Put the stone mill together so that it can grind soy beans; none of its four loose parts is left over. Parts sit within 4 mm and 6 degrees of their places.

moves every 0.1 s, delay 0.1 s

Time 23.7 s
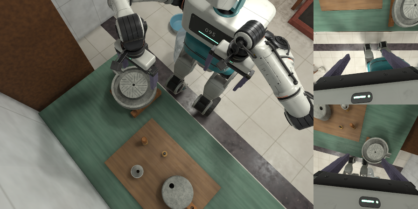C571 R484672339500600500423500563128e468638405 L564683342500600500423500564128e613648296

hold
B500500503
B500500509
B500500518
B500500528
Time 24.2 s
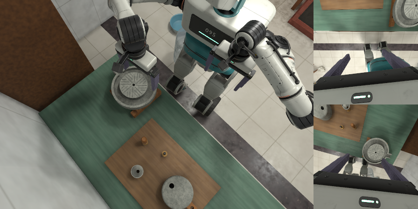C571 R486672337500600500421500562128e469638403 L565682342500600500422500562128e615648296

R501500499 B500500537
L501500500 B500500545
B500500552
B500500558
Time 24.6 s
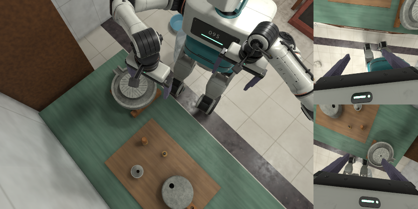C571 R496672326500600500414500552128e471638391 L575683341500600500415500552128e628648301

B500500564
R501500500 B500500570
L501500500 B500500574
B500500576
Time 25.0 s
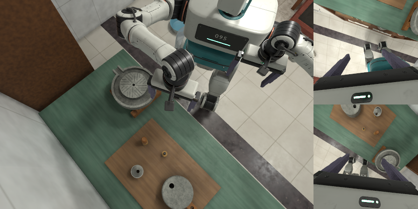C571 R517672311500600500406500533128e478638370 L591682341500600500406500533128e650648313

B500500578
B500500579
B500500579
B500500578
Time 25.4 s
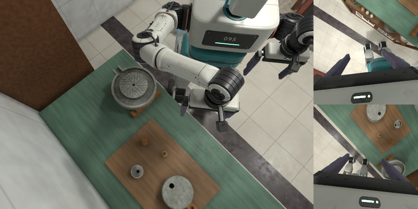C571 R544672299500600500400500509128e492638348 L609683347500600500400500509128e673648333

B500500575
B500500571
B500500567
B500500561
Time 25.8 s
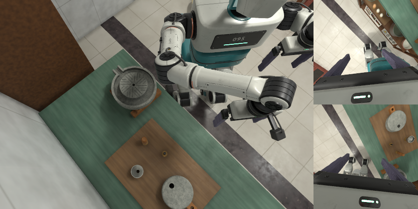C571 R572672295500600500401500486128e511638329 L624683355500600500401500486128e689648357

B500500555
B500500548
B500500540
L499500499 B500500531
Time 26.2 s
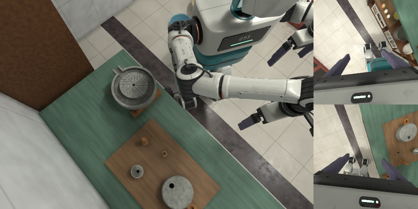C571 R592672295500600500405500470128e527638319 L633683364500600500404500470128e698648378

R499500499 B500500523
B500500514
R499500500 B501500505
R499500500 B509500500
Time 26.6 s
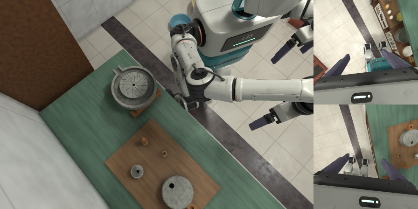C571 R599672296500600500407500464128e534638315 L636683367500600500406500465128e701648386

B523500499
B537500500
B548500500
B555500500
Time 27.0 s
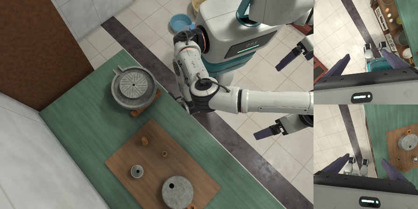C571 R603672285500600500406500465128e537638307 L640682356500600500406500465128e704648378

B557500500
B553500500
B546500500
B535500500
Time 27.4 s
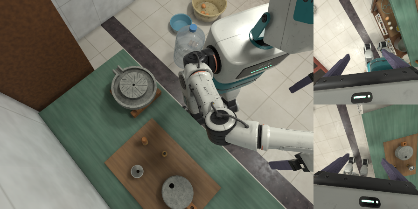C571 R612672262500600500406500465128e546638284 L649683332500600500406500465128e712648355

B521500500
hold
B499500494
B498500485
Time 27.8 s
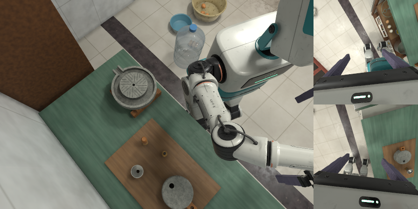C571 R614672255500600500406500465128e550638274 L652683325500600501406500465128e716648345

B499500475
R499501498 B500500466
B501500457
L499500500 B501500449
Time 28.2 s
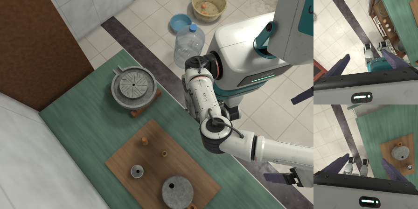C571 R603672254500600500404500473128e542638278 L647683321500600500404500473128e713648337

R499500500 L499500499 B501500442
B500500436
B500500431
B500500428
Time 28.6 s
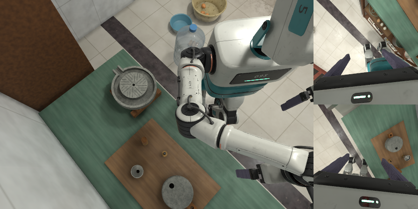C571 R580672254500600500400500492128e526638288 L636683312500600500400500492128e705648316

B500500425
B500500422
R499500500 B500500421
B500500422
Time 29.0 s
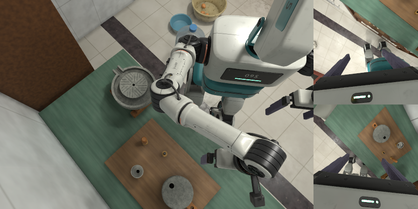C571 R552672261500600500401500515128e507638307 L619683304500600500401500515128e688648292

B500500424
L500500500 B500500427
B500500431
B500500436
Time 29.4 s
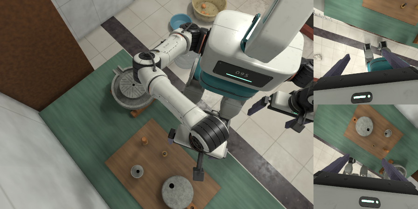C571 R526672274500600500407500538128e493638329 L602683300500600500407500538128e665648272

R501500500 B500500441
B500500448
B500500457
B500500465
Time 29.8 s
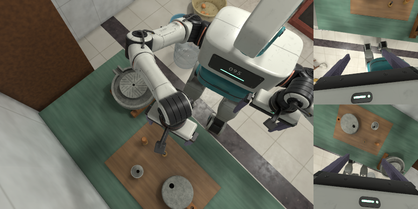C571 R510672287500600500415500553128e486638349 L588682300500600500416500553128e645648261

L501500500 B500500474
B500500483
R501500499 B500500492
L501500499
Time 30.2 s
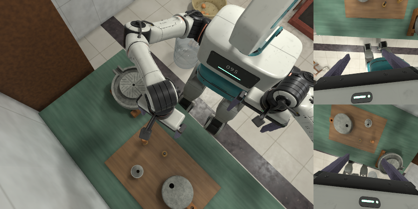C571 R504672293500600500419500559128e484638358 L583682300500600500420500559128e635648257

hold
hold
hold
R501507498499501501496e499499503 L494505490499505501500e504501500
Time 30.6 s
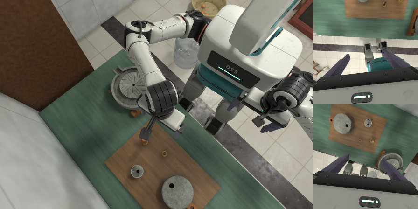C571 R504672293500600500419500559128e485638358 L583682300500600500420500559128e635648257

R502514495498501501488e498497505 L488510480498510502500e508502499
R502520492498501501500e497497506 L483513472497513502500e512501500
R502524492497502502480e497499505 L480515467497515503497e514498501
R502527491496502503500e495504503 L479516464497517504500e516497502
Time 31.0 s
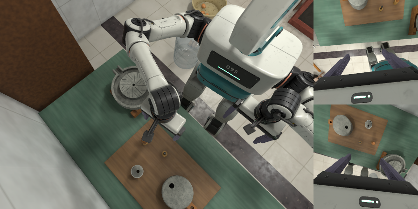C571 R505679291498600497421500561108e484637360 L578687290498600497430500572128e638649256

R503529490496502503491e495508500 L479516464497517504496e514497502
R503530489497503503500 L478516464496517505500e508504499
R502530489496503503492 L477516464496517505500e502512496
R503530489496502502500 L478517464497517505500e500516495
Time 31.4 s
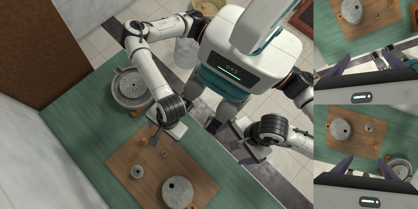C571 R506692286493599492423499564091e482640360 L568694275491599495451500587124e643649257

R503530490496502502491 L478517464498517505500
R503530490496503503500 L478517465498518505500
R503530490497503503492 L477517465498518505497
R503529490497502503500 L477516465498517505500
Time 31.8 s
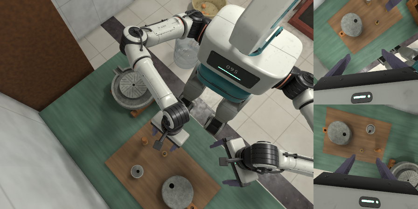C571 R507706282488598487426500567074e481645358 L559702259483598497477499597124e642657254

R503530490496502503491 L477516465498517506496
R503530490496502503500 L477517466499517506500e492510498
R502530490497502503492 L478517466500517505500e487511498
R502530491497503503500 L478516466500517505500e482513498
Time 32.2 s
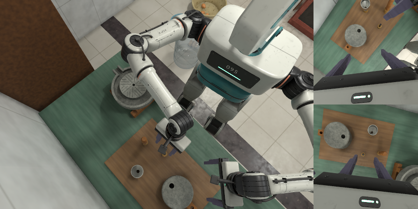C571 R509719277483597482428500569057e481650354 L549710243476597502503499600120e638662253

R502530493496503503492 L477517467500517506497e480512499
R501530495496502503500 L479520470500517506500
R500528496497502503495 L481524473500516505500
R500525497497502503500 L485530479500516505500
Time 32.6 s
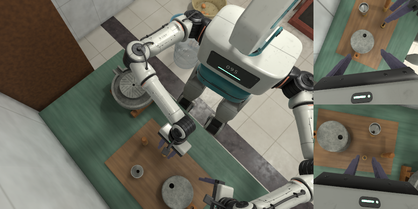C571 R509733274477595478431500572044e482655351 L540718229470595510530499595117e629668253

R500521498498501503500 L489534487501515505500
R500516499499501502500 L494529494501511503500
R500511500 L497521499500506502500
R500505501499500500500 L499511500499503501500
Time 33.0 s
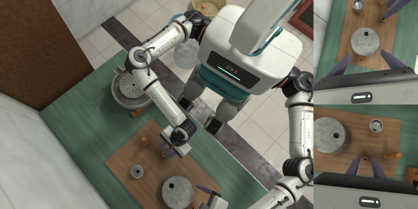C571 R509741273474594477432499574044e483659348 L536731224468593518548499588117e620676254

R500501500499500500497
hold
hold
R500500500500500500497
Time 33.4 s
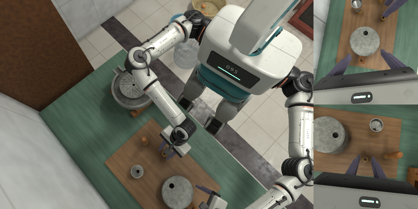C571 R509742274474593476433500574044e483660348 L536733224468593518550500587117e620677254

R500500500500500500497
hold
hold
R500509500500500500494
R500517500500500500491
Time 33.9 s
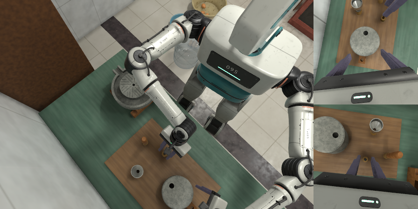C571 R509742273474593476433500574035e483660348 L536733224468593518549500587117e620677254

R500519500
R500516500
R500510500
R500506500
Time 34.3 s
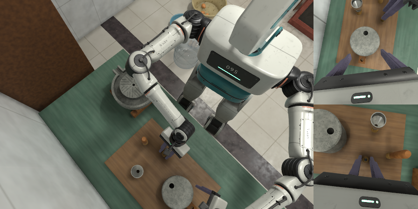C571 R509750274474593476433500574032e483664347 L536733224468593518549500587117e620677254

hold
hold
R500500500500500500468
hold
hold
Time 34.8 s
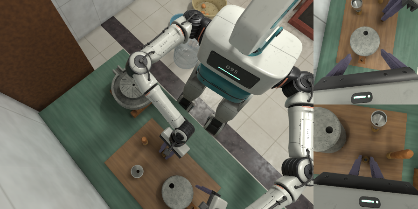C571 R509751274474593476433500574032e483665347 L536733224468593518549500587117e620677254

hold
hold
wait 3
R500496500
R500490501
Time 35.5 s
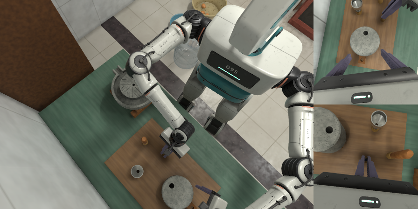C571 R509751274474593476433500574010e483665347 L536733224468593518549500587117e620677254

R500484501500501500500
R499479501500504500500
R496470507500509500500
R493464514500513500500e499476508
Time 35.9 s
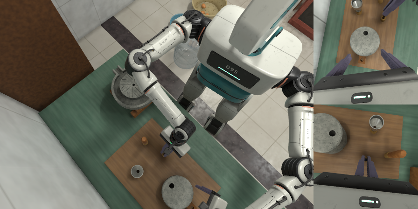C571 R509745274473593476435500576010e483661348 L536733224468593518549500587117e620677254

R488467526501516500500
R483473536501517500500
R480480541500517500500
R479484544501518500500
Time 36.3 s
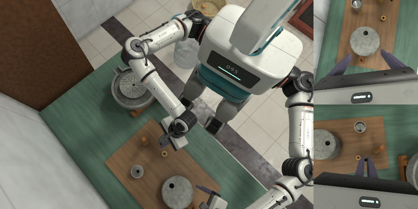C571 R504730285468593483453500588010e480652355 L536733224468593518549500587117e620677254

R478486545501518500500
R479486545501518500500
R479486545501517500500
R479485544501517500500
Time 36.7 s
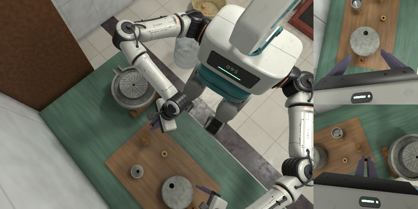C571 R494723304465593492479501598010e472648369 L536733224468593518549500587117e620677254

R479486545501518500500e491493536
R479486545501518500500
R480485545501518500500
R480485545501518500500
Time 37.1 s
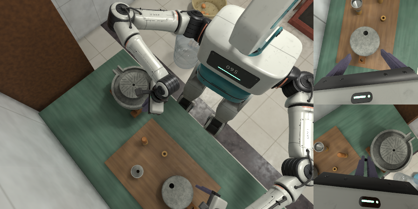C571 R485717324464593501505501600010e468646386 L536733224468593518549500587117e620677254

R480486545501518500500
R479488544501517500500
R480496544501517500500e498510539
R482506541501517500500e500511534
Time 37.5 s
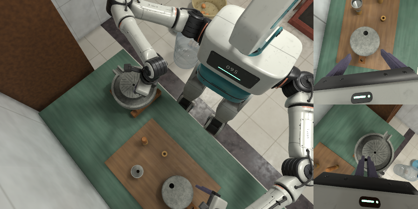C571 R476710344466594510531501595010e465648404 L536733224468593518549500587117e620677254

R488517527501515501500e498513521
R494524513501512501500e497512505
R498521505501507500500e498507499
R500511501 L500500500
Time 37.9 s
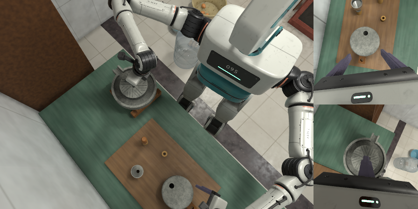C571 R471717356469593518552500585000e464654414 L536733224468593518549500587117e620677254

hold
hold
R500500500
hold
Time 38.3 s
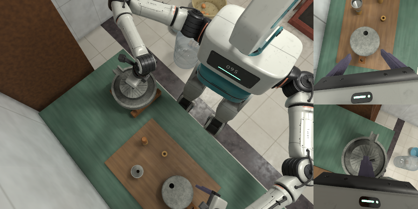C571 R471720357470593520554500584000e464654414 L536733224468593518549500587117e620677254

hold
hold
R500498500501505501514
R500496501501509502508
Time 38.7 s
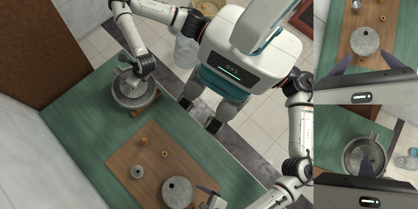C571 R471720357470593519554500584000e464654414 L536733224468593518549500587117e620677254

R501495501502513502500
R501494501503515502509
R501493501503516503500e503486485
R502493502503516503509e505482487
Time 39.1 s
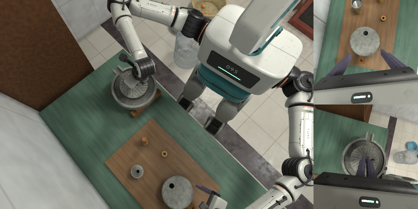C571 R471718357472592528568499573006e464652409 L536733224468593518549500587117e620677254

R502493501503517503500
R502493501503517502506
R502493501503516502500
R502494501503516502504
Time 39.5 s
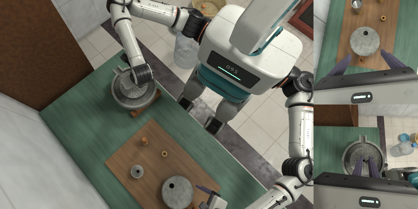C571 R472714358477589539585499553020e466646403 L536733224468593518549500587117e620677254

R503495501504516502500e504490488
R503496500504516501504e506486488
R503499500504517501500e504492489
R503504501504517501504
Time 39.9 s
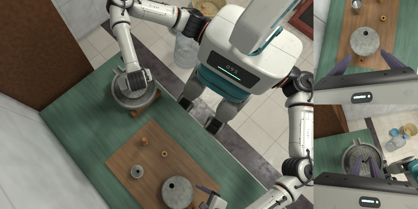C571 R473712358485586549595499530028e467643398 L536733224468593518549500587117e620677254

R503506501504516501500
R503506501504516501505
R503506501503516500500
R503506501503516500504
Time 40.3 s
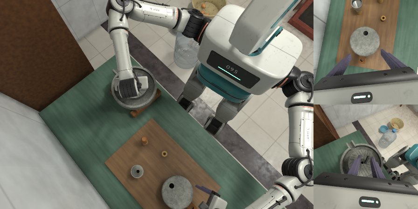C571 R474714358498583556600500504037e467643393 L536733224468593518549500587117e620677254

R502506501504516500500
R502505500504514499500
R502505500502510499500
R502506500501506500500
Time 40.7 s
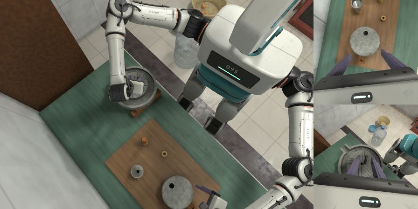C571 R475716358513579560598499480041e466646391 L536733224468593518549500587117e620677254

R501504500
hold
R500500500500500500500
hold
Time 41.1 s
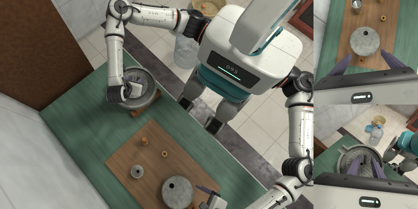C571 R476718358516579560597500474041e466647391 L536733224468593518549500587117e620677254

R500501500500500500494
R500509500e500500498
R500516500500500500491
R500518500
R500516500
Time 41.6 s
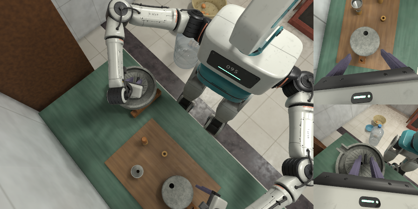C571 R476723358516578560597500474032e466648390 L536733224468593518549500587117e620677254

R500510500
R500506500
hold
hold
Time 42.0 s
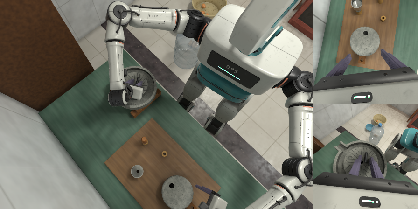C571 R476727358516578560597500474032e465650389 L536733224468593518549500587117e620677254

R500500500500500500468
hold
hold
hold
hold
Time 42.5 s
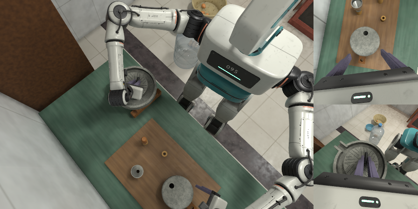C571 R476727358516578560597500474011e465650389 L536733224468593518549500587117e620677254

hold
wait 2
R501495500
R500490500
R499487499498498501500
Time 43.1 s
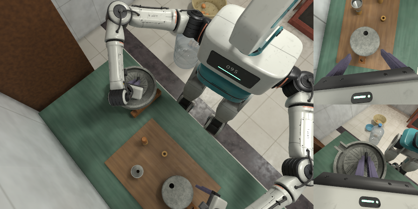C571 R476726358516578560597500474010e465650389 L536733224468593518549500587117e620677254

R499487499495495501500
R498489499492491502500
R498492498489489502500
R497493497487488501500
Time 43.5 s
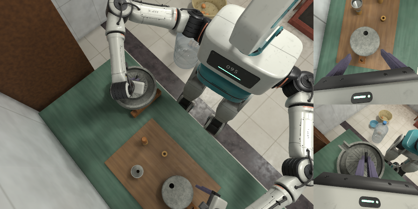C571 R475720358508584553599500484010e466647394 L536733224468593518549500587117e620677254

R497493497487487501500
R497493497487487500500
R498493496487488499500
R498492497487488499500
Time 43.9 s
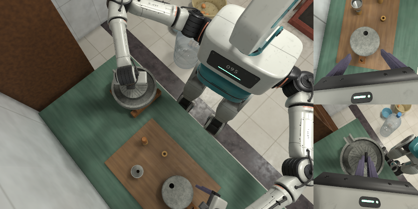C571 R474717356499594535600499504010e465647406 L536733224468593518549500587117e620677254

R497492497487488498500e503505528
R497493498488488497500
R497493498488487497500
R497493498488487497500
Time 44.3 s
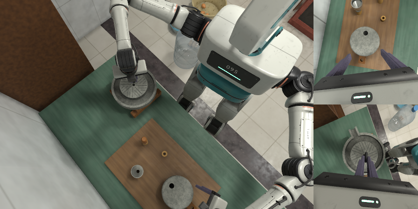C571 R473714355497599515597499523010e466650418 L536733224468593518549500587117e620677254

R497493498488488496500
R496494499488488495500
R495495499488488495500
R495496500488488494500
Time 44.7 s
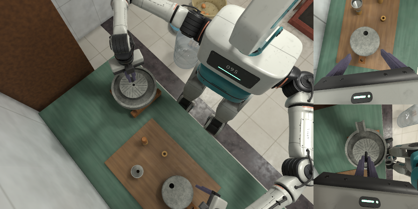C571 R471711355503600496591499542010e468658430 L536733224468593518549500587117e620677254

R495497500489487494500
R495500501489487493500
R495502501489488492500
R497504501490488492500
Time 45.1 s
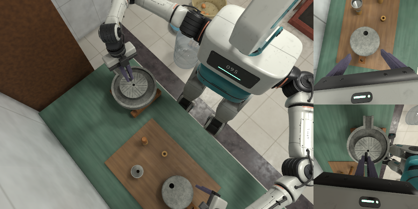C571 R469710355516597480581499559010e470667438 L536733224468593518549500587117e620677254

R498505500490488492500
R499506500491487491500
R500506500491487491500
R501506500491488491500
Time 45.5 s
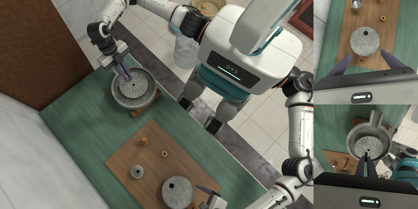C571 R468713355533590471567499574010e472672442 L536733224468593518549500587117e620677254

R502506501492488490500
R503507501493487489500
R503507501493487489500
R503506501494488489500
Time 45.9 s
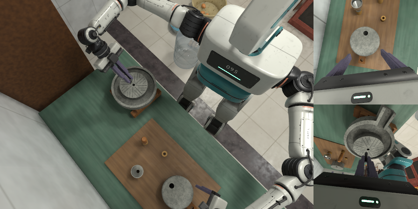C571 R469716355553579469552499586010e472672441 L536733224468593518549500587117e620677254

R503506501494488489500
R503506501495488489500
R503505501496489490500
R502506501497493494500
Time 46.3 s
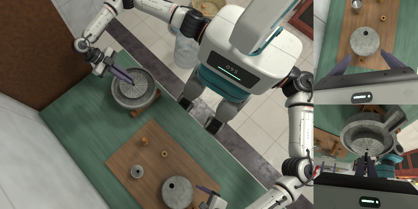C571 R470718356571565474535499594010e468669434 L536733224468593518549500587117e620677254

R501506501499497497500
R500504501
hold
hold
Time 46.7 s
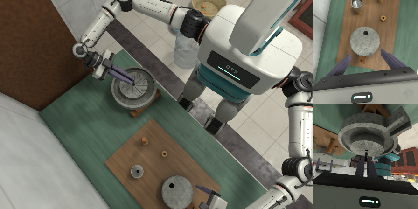C571 R471720356575561476530499595010e466668430 L536733224468593518549500587117e620677254

hold
R500501500
R500503499
R500504499
R500504500
R500505500
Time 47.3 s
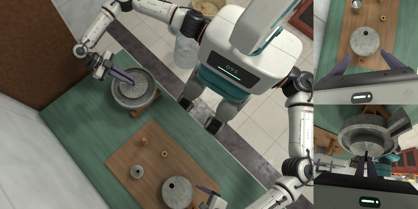C571 R471721356575562476531499595010e466669430 L536733224468593518549500587117e620677254

R500505500
R500505500
R500505500
R500504500
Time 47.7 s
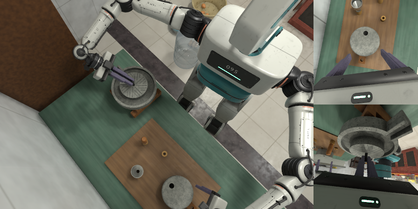C571 R471724356575562476531499595010e466669430 L536733224468593518549500587117e620677254

R500504500
R500505500
R500505500
R500503500
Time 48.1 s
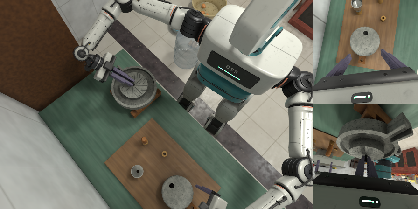C571 R471726356575562476531499595010e466669430 L536733224468593518549500587117e620677254

hold
hold
R500500500500500500526
hold
hold
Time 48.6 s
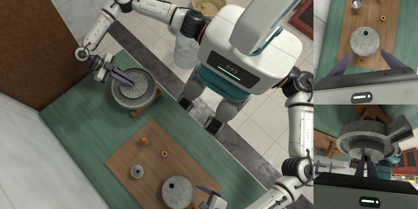C571 R471726356575562476531499595010e466669429 L536733224468593518549500587117e620677254

hold
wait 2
R500499500
R500493500
R500485499499500501497
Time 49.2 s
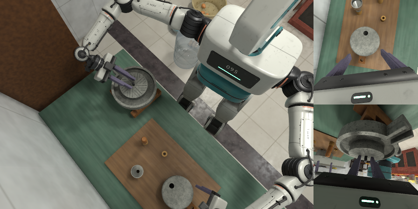C571 R471726356575562476531499595036e466669429 L536733224468593518549500587117e620677254

R501474493498502504500
R503467485497504508500
R507475470496504511500
R511488457495505511500
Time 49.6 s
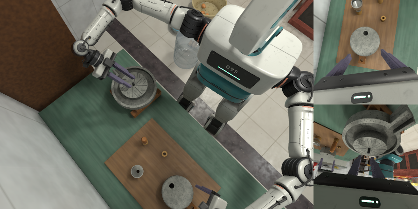C571 R471716353570566472533504594036e467669433 L536733224468593518549500587117e620677254

R513498451495505511494
R513503450495506511491
R513506449495506511500
R513506449495506511497
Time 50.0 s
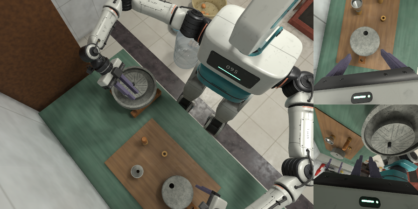C571 R477713332555575463538517591024e466665428 L536733224468593518549500587117e620677254

R513506449495506511500
R513506449495506512497e496484471
R513506449495506512500e497482466
R513505450495506512497e499482463
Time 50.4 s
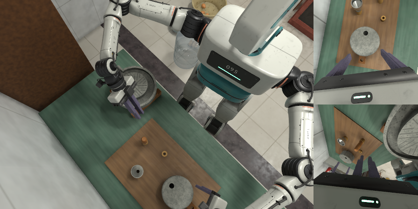C571 R483716310538580454542530586018e463659416 L536733224468593518549500587117e620677254

R513505450495506512500e503479458
R512505449495506512497e507477454
R512505449496506512500
R512504450496506512497
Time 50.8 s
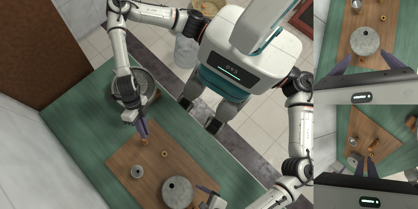C571 R489718287519582446542543580012e464650397 L536733224468593518549500587117e620677254

R512504450496506512500
R512504450495505512500
R512505450496505512500
R511505451496506513500e537489446
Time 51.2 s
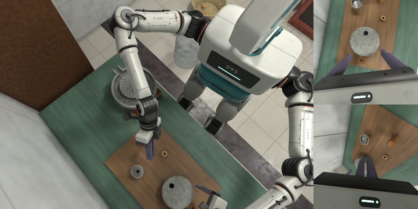C571 R495719265500581441540554574008e473641373 L536733224468593518549500587117e620677254

R511510452496506513500e535503448
R510516456496506512491e529518453
R505526468496506511500e525522461
R502530481496504510500e517524472
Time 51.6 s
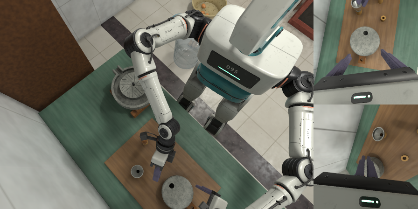C571 R500724245480576438535565568008e488643351 L536733224468593518549500587117e620677254

R500525492498503507500e506524484
R499516498e500517493
R499507500499500501500
hold
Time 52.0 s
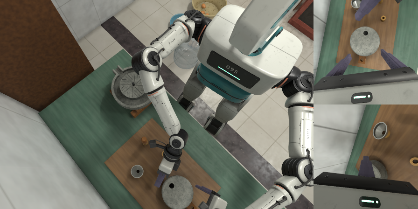C571 R501734239470572437531570564000e492652343 L536733224468593518549500587117e620677254

hold
R500501500
hold
hold
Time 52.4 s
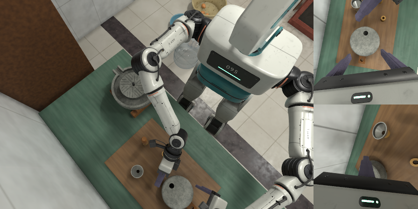C571 R501735240470571436531570564000e492653343 L536733224468593518549500587117e620677254

R501510500 L500510500
R501520499 L499520501
R502526499 L498527501
R502527499 L497527501
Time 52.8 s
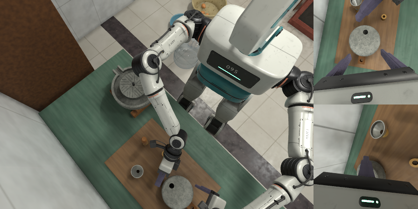C571 R501739239470571436531570564000e492655342 L536737225468593518549500587117e620679254

R502522499 L498522501
R502516499 L499516501
R501509500 L500510501
R501505500e499507499 L499506501
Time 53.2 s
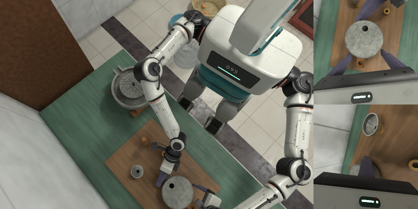C571 R502749239470571436531570564000e493662339 L535747225468593518549500587117e619684254

R505503498e499509499 L496502502
R509501496e502509497 L492500505500500501500
R514500496499498499500 L490498507501501502500
R518499496499496497500 L487496509502501503500
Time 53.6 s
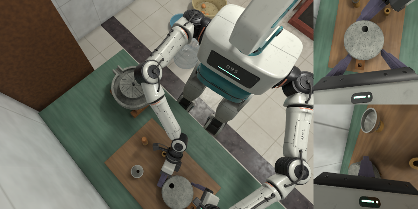C571 R504751238470571437531570564000e493666338 L534749226468593518550500587117e619685255

R523499495499495496500 L484495512502501504500
R527498494499494497500 L482493513502502505490
R528498494 L481493514502502505490
L481493513502502505490
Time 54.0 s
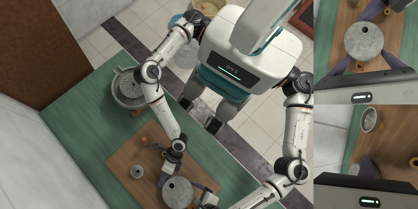C571 R504751238471571436531570564000e492666339 L533749226468593519550500587120e618685255

R528498493498495496500 L482493513502502505490
L482493513502502506490
hold
hold
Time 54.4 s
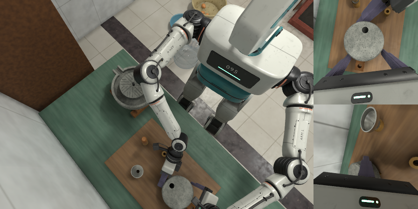C571 R504751238471571436531571564000e492666339 L533749226469593518549500587120e618685255

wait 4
R529496492498494496500 L478488515
R530492491498493495500 L475482516502502507500
R531482491 L475471517
R531469491 L475459517e498486499
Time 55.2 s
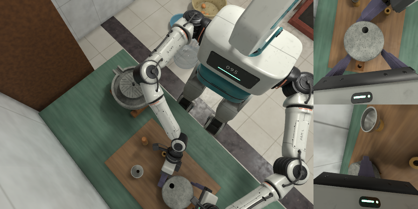C571 R504750238472572436531570565000e492666339 L533748226471594517549499587120e617684255

R530457491496492496500 L476448518503501510500e500481498
R529451490496490496500 L477442519504499510500
R529449489497487496500 L477440520504496510500
R528449491497484496500e497473512 L478441523503493510500
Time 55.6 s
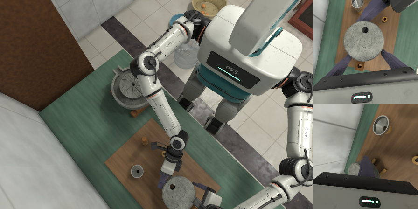C571 R504734237474571435528570565000e490657342 L533732227470594516545499589120e618677254

R526452498496484496500e492476517 L477444530502492510500
R525456508496484497500 L476449538502492510500
R523465518497484496500 L474458546502492510500
R521475524497484496500 L473467550502492510500
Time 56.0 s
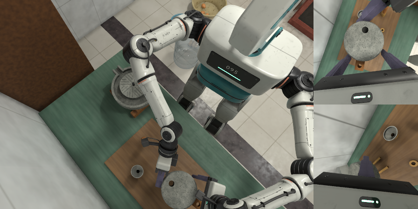C571 R501718241484571432517570569000e485647352 L533715235468594510531500595119e623669253

R520484527496484496500 L473477551502492510500e505494500
R521490527497485496500 L473483548502493510500e503496500
R523492522497488497500 L475485539502494510500e500498500
R524492514497490497500 L477485529502496510500e499497501
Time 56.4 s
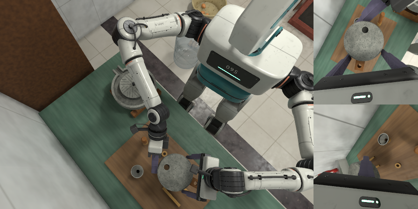C571 R497714254495571430508571570000e475645367 L529712253466594505517501599119e626666253

R527493506 L479486518e499499501
Le500501500
R529492497498494496500
hold
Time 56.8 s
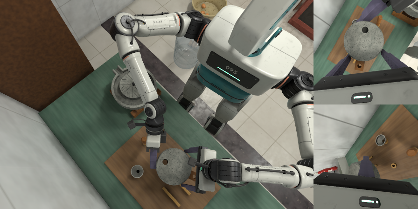C571 R497714258496571429506571571000e472645372 L529712257466594505514500599119e625665253

hold
hold
B500500494
B500500483
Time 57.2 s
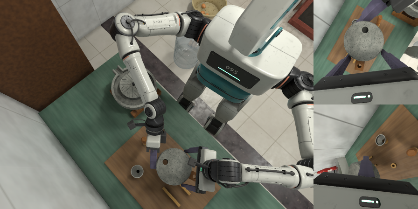C571 R497715258496571430505570571000e472645372 L529712257467594505514499599119e625665253

B500500470
R527492498 L479485508500501511500 B500500459
B500500449
R527492496 L481485509 B500500441
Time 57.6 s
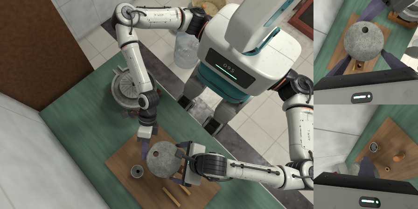C571 R485715269489571430513570570000e472645383 L517712265467594509524500597119e615665251

B500500434
L482485511 B500500429
B500500426
B500500426
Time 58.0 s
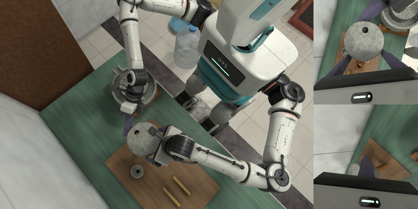C571 R465715294475571434527571566000e476645407 L495712284469594515544500590119e589665249

B500500427
B500500430
L486485514 B500500435
B500500442
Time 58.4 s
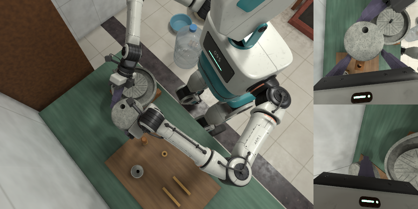C571 R450715325461571441541571558000e486645433 L477712308473594522562500578119e561665254

B500500450
L489485515 B500500460
B500500471
R522492479 L490485515 B500500483
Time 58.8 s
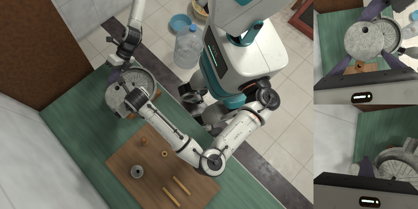C571 R444715346453571447549571551000e497645449 L468712326477594525573500568119e542665261

R521492477 L490485515
hold
hold
hold
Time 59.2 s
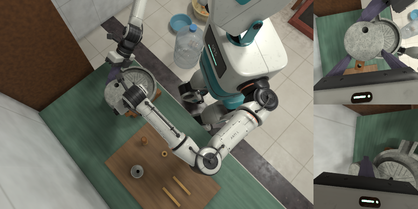C571 R444714348452571449550571551000e499645452 L468712327477594526574500567119e539665262

hold
R523494486495491499500 L495486526506497508500
R526495494495487499500 L501487535506492508500
R530496502496483499500 L505488543506489508500
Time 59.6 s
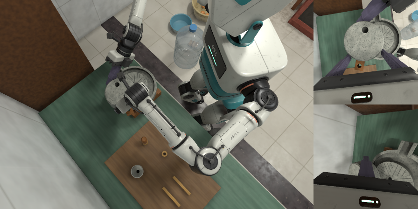C571 R444715350453570446547571552000e499645453 L469713330476594524571501570119e539665262

R531497505496482499500 L506488546506487508500
R532499506496482498500 L505489545506486509500
R532499505497483498500 L502488541506487509500
R530498501497486498500 L498488533506490508500
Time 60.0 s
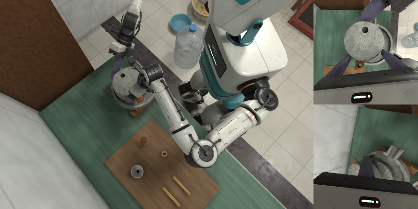C571 R449716359465570438536571560000e503650466 L478714345470594518556502583119e535662267

R527498496497489498500 L493487525506493508500
R524497491498492498500 L488487516506496509500
hold
L484485508505499509500
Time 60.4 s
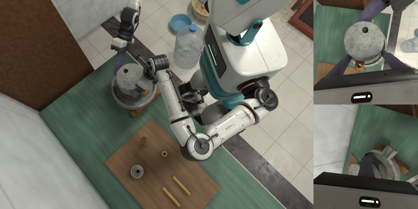C571 R452717363470570435530571563000e505654473 L481715351469594516549501587119e532661272

hold
hold
R521497486 L484486508
R522499485 L485487507505499509500
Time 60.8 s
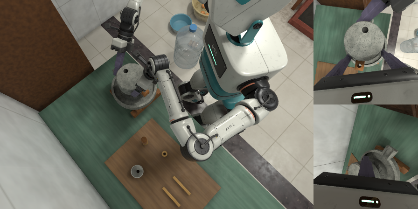C571 R452717363470570435530571563000e505654473 L481715351469594516549501587119e532661272

R522500485 L485489507
R521501486 L484490508
R521503486 L483491508
R521504487 L483493508
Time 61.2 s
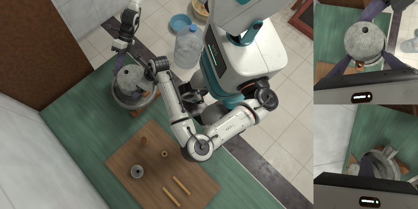C571 R452719362470570435530571563000e505655472 L482717350469594516548501588119e532662271

R521505487 L483493509
R521505486 L483494509
R521505486 L483493508
R521504486 L483493508
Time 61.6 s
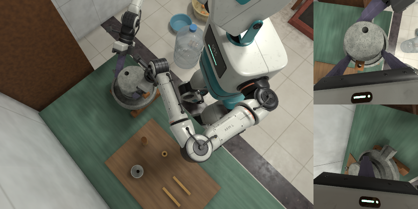C571 R452722362470570435530571563000e504656472 L482720350469594516548501588119e532663271

R522503487498495497500 L484492508
R522503488 L484491508e502498498
Re498499496 L484489507504499508500
L484488507504499508500
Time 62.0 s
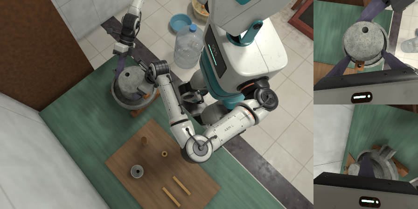C571 R452725362471570435530571563000e504657472 L482723350469594516548501587119e532664270

hold
hold
R516499491499497498500 L488491505503499506500
R510500494499498498500 L492494504502500504500
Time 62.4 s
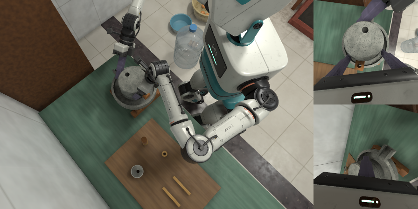C571 R452725362471570435530571563000e504656471 L482723350469594516548501588119e532664270

R505500497499499499500 L497497502501500502500
R500500500500500499500 L500500500500501501515
R500500501 L500501500500501500500
hold
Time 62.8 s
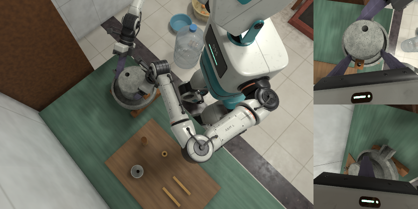C571 R452725362471570435530571564000e504656471 L483723350470594515548501588113e532664270

hold
R499500500500500500500
hold
L501498500
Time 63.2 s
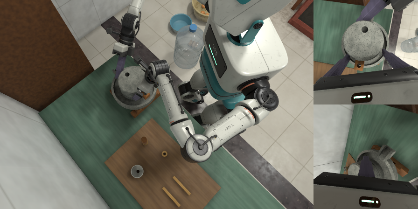C571 R452725363471571435530571564000e504657471 L482723351470594516548501588128e532664271

R500498500 L502493499
R499496501 L503485497
R498493501 L506474495500501501500
R498492501 L509466490500501501494
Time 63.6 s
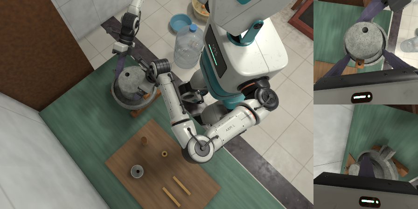C571 R452724363471571435531571564000e504657471 L484718350469594516548501587128e533663270

R497489501 L507469475501500501500
R497487501500500500514 L503479460501501502490
R496485502 L499494452501501502500
R495483503500499500534 L495505449501501501486e533510468
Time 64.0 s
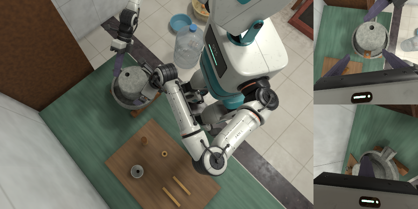C571 R451719363471571435530571564000e504656472 L486707337466592518550502587122e541659261

R495481505 L493510449501501501500
R495479507499499499540 L494511449501500502496
R495479509499499499530 L494511448501500502500
R496480511500499500531 L494511448501501502496
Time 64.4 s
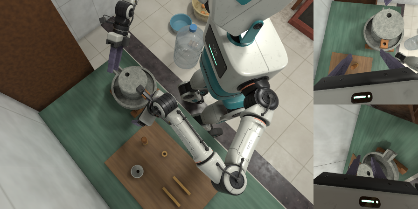C571 R448710366472570434530571563052e506655474 L483711314464591520551501586110e556665248

R497481514500500500500e507495508 L493511449501501502500
R498483516500500499520e508496509 L494510448501500502496
R498485518e508500510 L494510448501500502500
R499487518499499500517e509501511 L494511449501501502496
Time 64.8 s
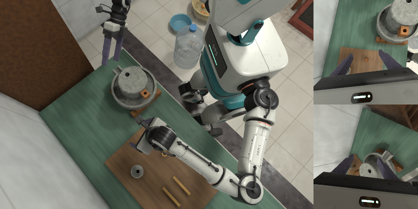C571 R447702373473570434530571564092e509654477 L481716290462590523552500586102e570671241

R499488518499499500500e508502510 L493510449
R499490517500499499510 L494511449500500502496
R499492514 L494515451501501502500
R500494511500499500506 L495521454501501502497
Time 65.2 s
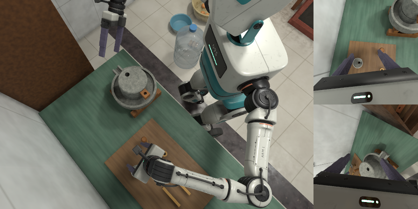C571 R447697381474570433530571563119e512655482 L478721268460588525553500585094e577674239

R500495509 L496529467
R499497507 L497534480500500502500e504505499
R499497505 L498527491e502505500
L500516497e502505500
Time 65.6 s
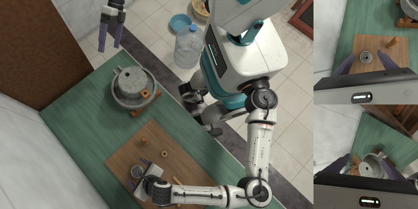C571 R446695384475570433529572564125e514656484 L476734255458587527554500584091e579677238

R501500501 L500508500e500503500
Le500501500
hold
hold
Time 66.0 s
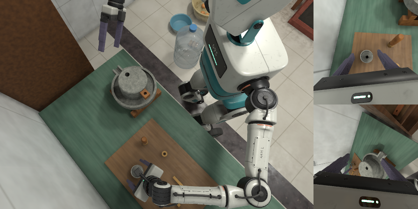C571 R447695385475570433529571564125e514656485 L476737255458587526554500584091e580679238

L500511500500500500492
L500522500500500500487
L500524500
L500520500
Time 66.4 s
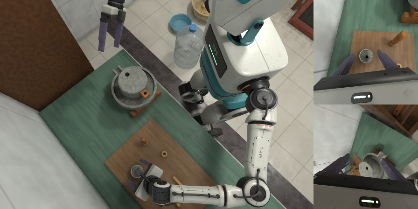C571 R446695385475570433529571564125e514655485 L476743255458587526554500584091e580680238

L501513500
L500507500
L500503500
hold
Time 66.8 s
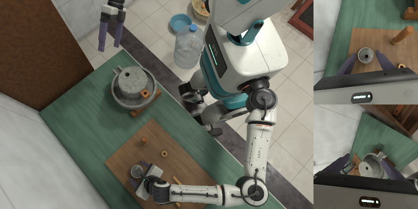C571 R447695385475570433529571564125e514655484 L476748255458587526554500584078e579682238

L500500500500500500460
L500500500500500500460
L500500500500500500460
L500500500500500500490
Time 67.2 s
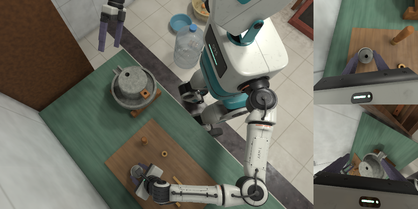C571 R447695385475570433529571564125e514655484 L476748255458587526554501584055e579682238

L500500500500500500490
L500500500500500500490
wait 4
L500495500
L500490500
L500485500
L500482501
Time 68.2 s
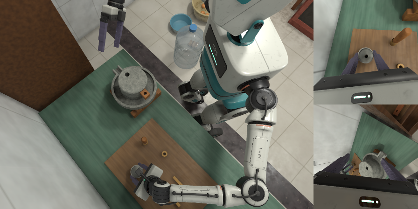C571 R447695385475570433529571564125e514655484 L476745255458587526554501584055e580682238

L500473504
L499465509e500487499
L498464521
L496466533
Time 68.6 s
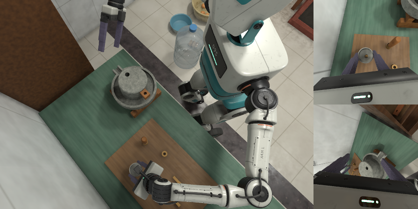C571 R447695385475570433529571564125e514656484 L476732258458587526554501584055e580678238

L495473542
L495480546
L495482549
L494482549
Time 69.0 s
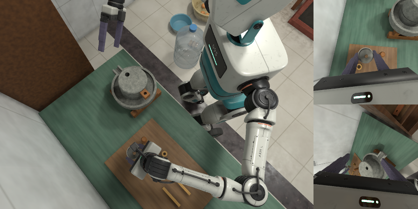C571 R447695385475570433529571564125e514656484 L474721277458587526554501584055e575675239

L494482548e478491508
L495482548e476489510
L495482548e476489511
L495482549501501500500e472489515
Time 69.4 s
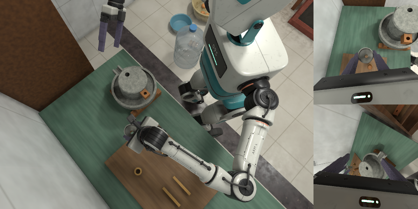C571 R447695385475570433529571564125e514655484 L471713298458587526554501584055e565671243

L494482548e473489516
L495483548e471487520
L495482549
L495482549
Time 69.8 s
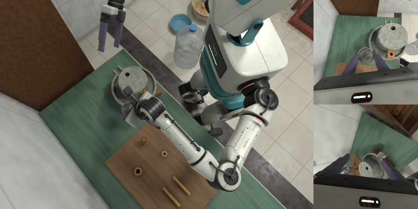C571 R447695385475570433529571564125e514656484 L469705320458587526554500584055e552665250

L494482548
L494482548501500501500
L495482548
L495483548e478481535
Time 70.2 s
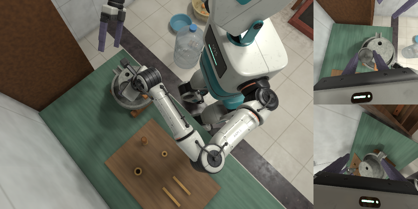C571 R446695385475570433529571564125e514656484 L467698342458587527554500584055e539659263

L495490548
L495499545
L496514531
L498524515
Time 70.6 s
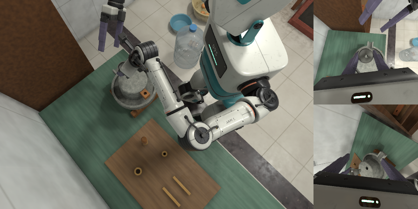C571 R446695385475570433529571564125e514656484 L464695362458587527554500584055e530654279

L500522504
L500512501
L501506500
hold
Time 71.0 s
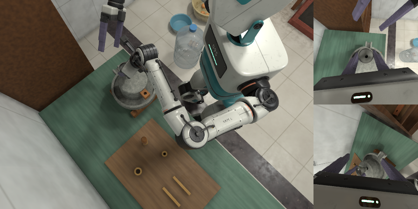C571 R447695385475570433529571564125e514656484 L464703364458586527554500584055e528658280

hold
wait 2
L499501499
L499503498
L500504499
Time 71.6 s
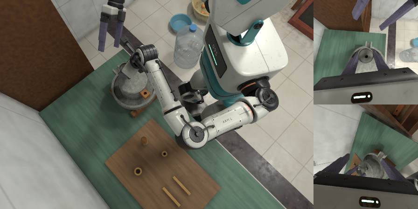C571 R447695385475570433529571564125e514656484 L464703364458586527554500584055e528658280

L500505500
L500505500
L500505500
L500505500
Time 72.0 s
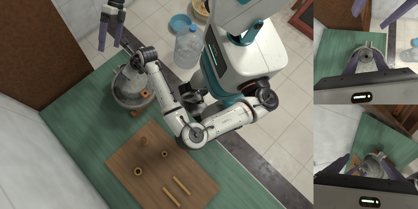C571 R447695385475570433529571564125e514656484 L464706363458586527554500584055e528659280

L500505500
L500504500
L500504500
L500505500
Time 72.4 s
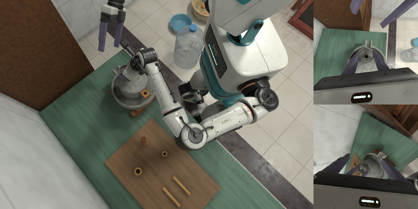C571 R447695385475570433529571564125e514656484 L464708364458586527554500584055e528660280

L500504500
hold
hold
L500500500499500500527
hold
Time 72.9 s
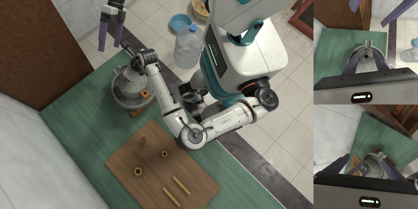C571 R447695385475570433529571564125e514656484 L464709364458586527554500584055e528661279

hold
hold
hold
hold
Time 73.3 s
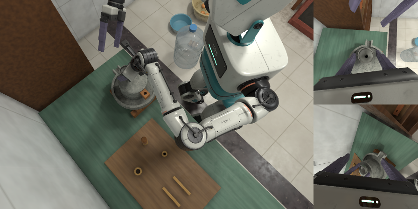C571 R447695385475570433529571564125e514656484 L464709363458587526554501584082e527661280

L500496500
L500490500e501493501
L501479497500500500497e503487500
L503468491e506484496
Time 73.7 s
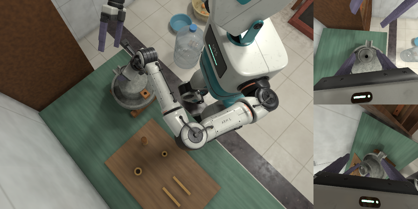C571 R447695385475570433529571564125e514656484 L464707364458587526554501584082e528659280

L506473478e511489485
L510490462e518499470
L512505453501500499494
L513514451
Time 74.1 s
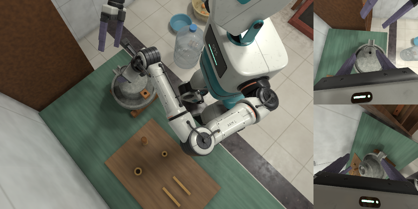C571 R447695385475570433529572564125e514656484 L467697354457587526554501584079e533655273

L513518452500500500497
L513519453
L512518452499500499497e532513470
L512518452e535511472
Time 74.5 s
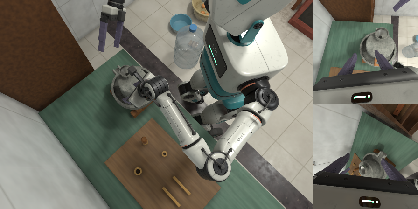C571 R447695385475570433529572564125e514656484 L472704332457586527554500584070e546663256

L513518453500500499497e536513475
L513518452e537513478
L513518452500500500496e538512481
L513518452e538511484
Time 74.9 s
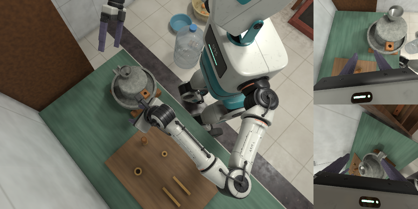C571 R447695385475570433529571564125e514656484 L478712311458587527554500584064e562669244

L511521457e534510488
L508525467e524509493
L505525480e515507496
L502518491
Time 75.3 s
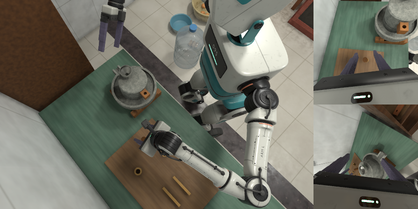C571 R447695385475570433529571564125e514656485 L483722292458586528554500584060e577674239

L501510498499499500497
L500505500499499500497
L500501500
hold
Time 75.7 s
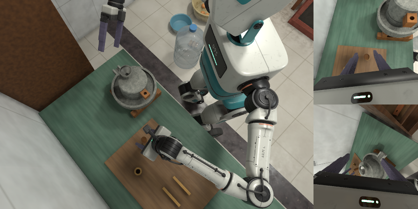C571 R447695385475570433529571564125e514656484 L484727290458587526554501584060e579675238

L500499500500500500497
hold
hold
hold
L500511500500500500496
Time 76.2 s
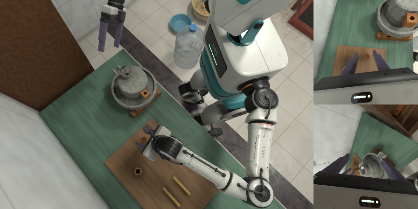C571 R447695385475570433529571564125e514656484 L484727290458587526554501584057e579675238

L500522500500500500490
L500528500
L500527500
L500521500
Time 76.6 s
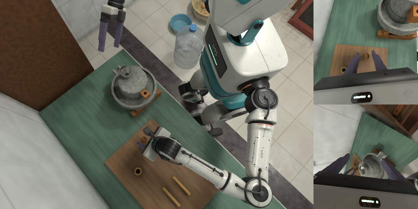C571 R447695385475570433529571564125e514656484 L484735290458587526554500584047e579677238

L500514500
L500508500
L500505500
hold
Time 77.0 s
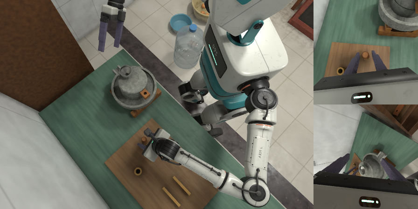C571 R447695385475570433529571564125e514656484 L484742290458587527554500584047e579679238

hold
L500500499500500500460
L500500499500500500460
L500500500500500500460
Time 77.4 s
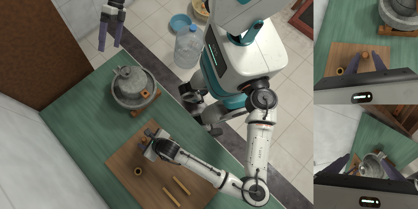C571 R447695385475570433529571564125e514656484 L484743290458587526554501584047e579679238

L500500500500500500463
hold
hold
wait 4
L500496500
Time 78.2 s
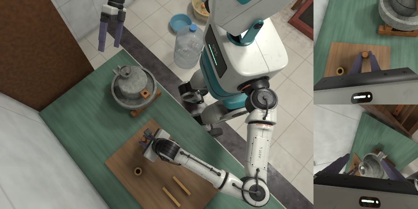C571 R447695385475570433529571564125e514656484 L484743290458587527554500584025e579679238

L500491500
L500487500
L500484500
L500480501
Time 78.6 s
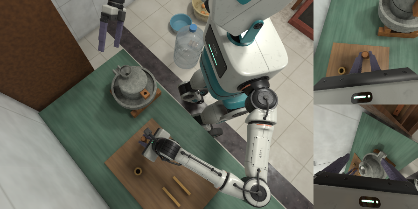C571 R447695385475570433529571564125e514656484 L484738290458587527554500584025e579679238

L500476502
L500468507
Re500500500 L500461514e491486502
L501461524e485485504
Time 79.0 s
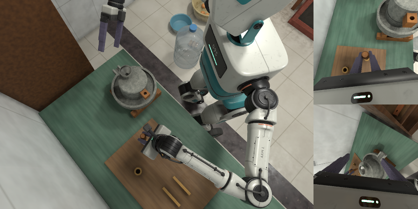C571 R447695384475570433529571564125e514656484 L484726292457586526554501584025e579676238

L501464533e480485506
L501467538
L501470541
L502471542
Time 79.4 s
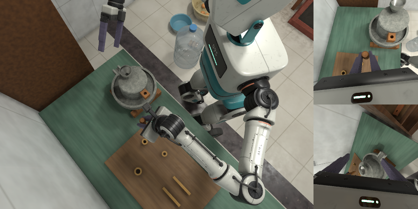C571 R447695385475570433529571564125e514656484 L484710307458587526553501584025e570669241

L502471542
L502471542
L501472542
L501479543e473480523
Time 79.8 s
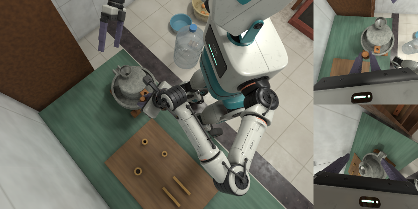C571 R447695385475570433529571564125e514656484 L485697326458587526554501584025e557662248

L501488542e476482523
L501506529
L501521514
L500520504
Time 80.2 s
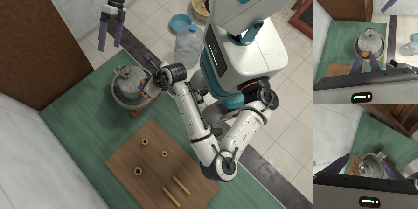C571 R447695385475570433529571564125e514655484 L485696341458587526553501585025e546655257

L500512500
hold
L500501500
hold
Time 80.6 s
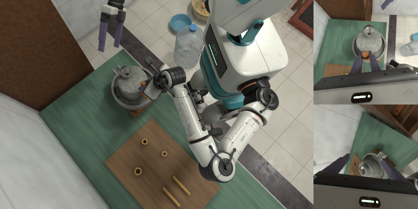C571 R447695385475570433529571564125e514656484 L486700341458587526554501584025e546658257

hold
L500501500
L500502499
L500504499
L500505500
L500505500
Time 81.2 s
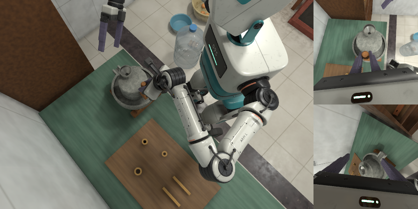C571 R447695385475570433529571564125e514656484 L485702341458587526554501584025e546659257

L500505500
L500505500
L500504500
L500504500
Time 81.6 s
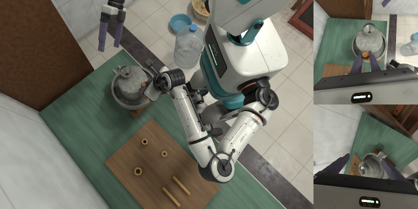C571 R447695385475570433529571564125e514656484 L485704341458587526554501584025e546660256

L500505500
L500505500
L500504499
L500504499
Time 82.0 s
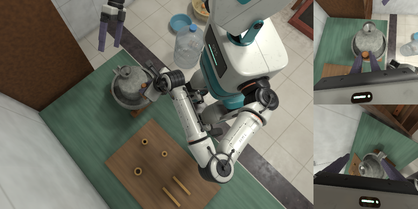C571 R447695385475570433529571564125e514656484 L485706341458587526554501584025e546661256

L500505500
L500505500
L500505500
L500503500
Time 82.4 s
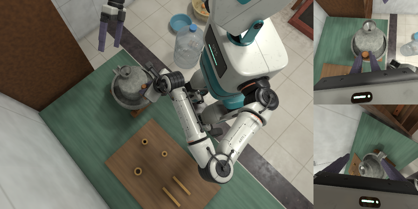C571 R447695385475570433529571564125e514656484 L485708341458587526554501584025e546662256

L500501500
hold
hold
L500501500500500500526
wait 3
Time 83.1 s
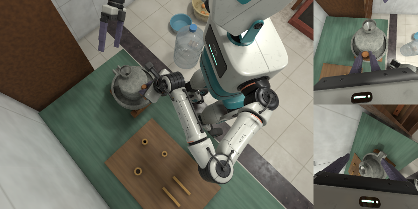C571 R447695385475570433529571564125e514656484 L485708341457587527554501584029e546662256

hold
hold
L500496500
L500491500
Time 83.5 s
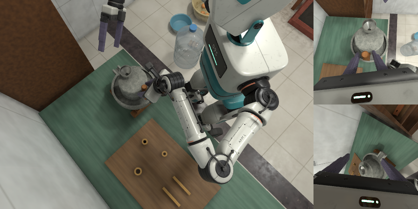C571 R447695385475570433529571564125e514656484 L485709341458587526554500584051e546662256

L500485500
L500480500e501488502
L501474500500500500521e501486503
L504467499e503484502
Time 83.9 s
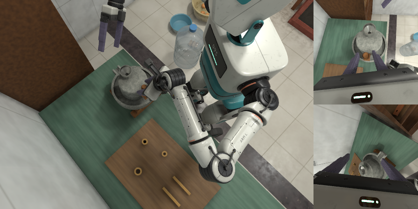C571 R447695385475570433529571564125e514656484 L485701341457587526554501584051e546659256

L510462495500500500540e507482500
L520462490500500500540e514483495
L526468487500500499540
L528477486500500499537
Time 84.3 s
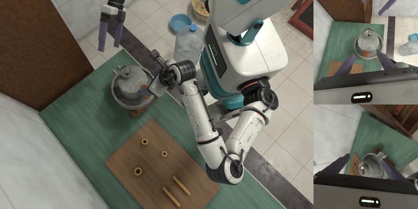C571 R447695385475570433529571564125e514656484 L492685338457586527554501584096e550652256

L524485488500500500525
L515492492
L508497496
hold
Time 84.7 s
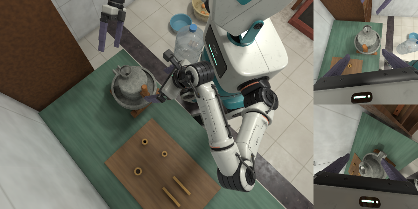C571 R447694385475570433529571564125e514656484 L501679333457586527554500584128e556650252

L500500500
hold
hold
hold
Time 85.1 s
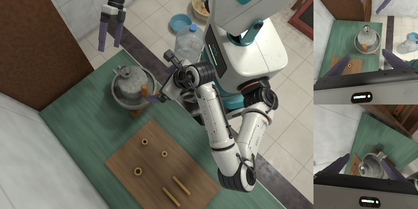C571 R447695385475570433529571564125e514656484 L501679333458587527554500584128e557650252

hold
hold
hold
hold
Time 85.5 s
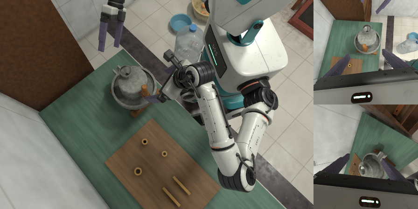C571 R447695385475570433529571564125e514656484 L501679333458587527554500584128e557650252

done
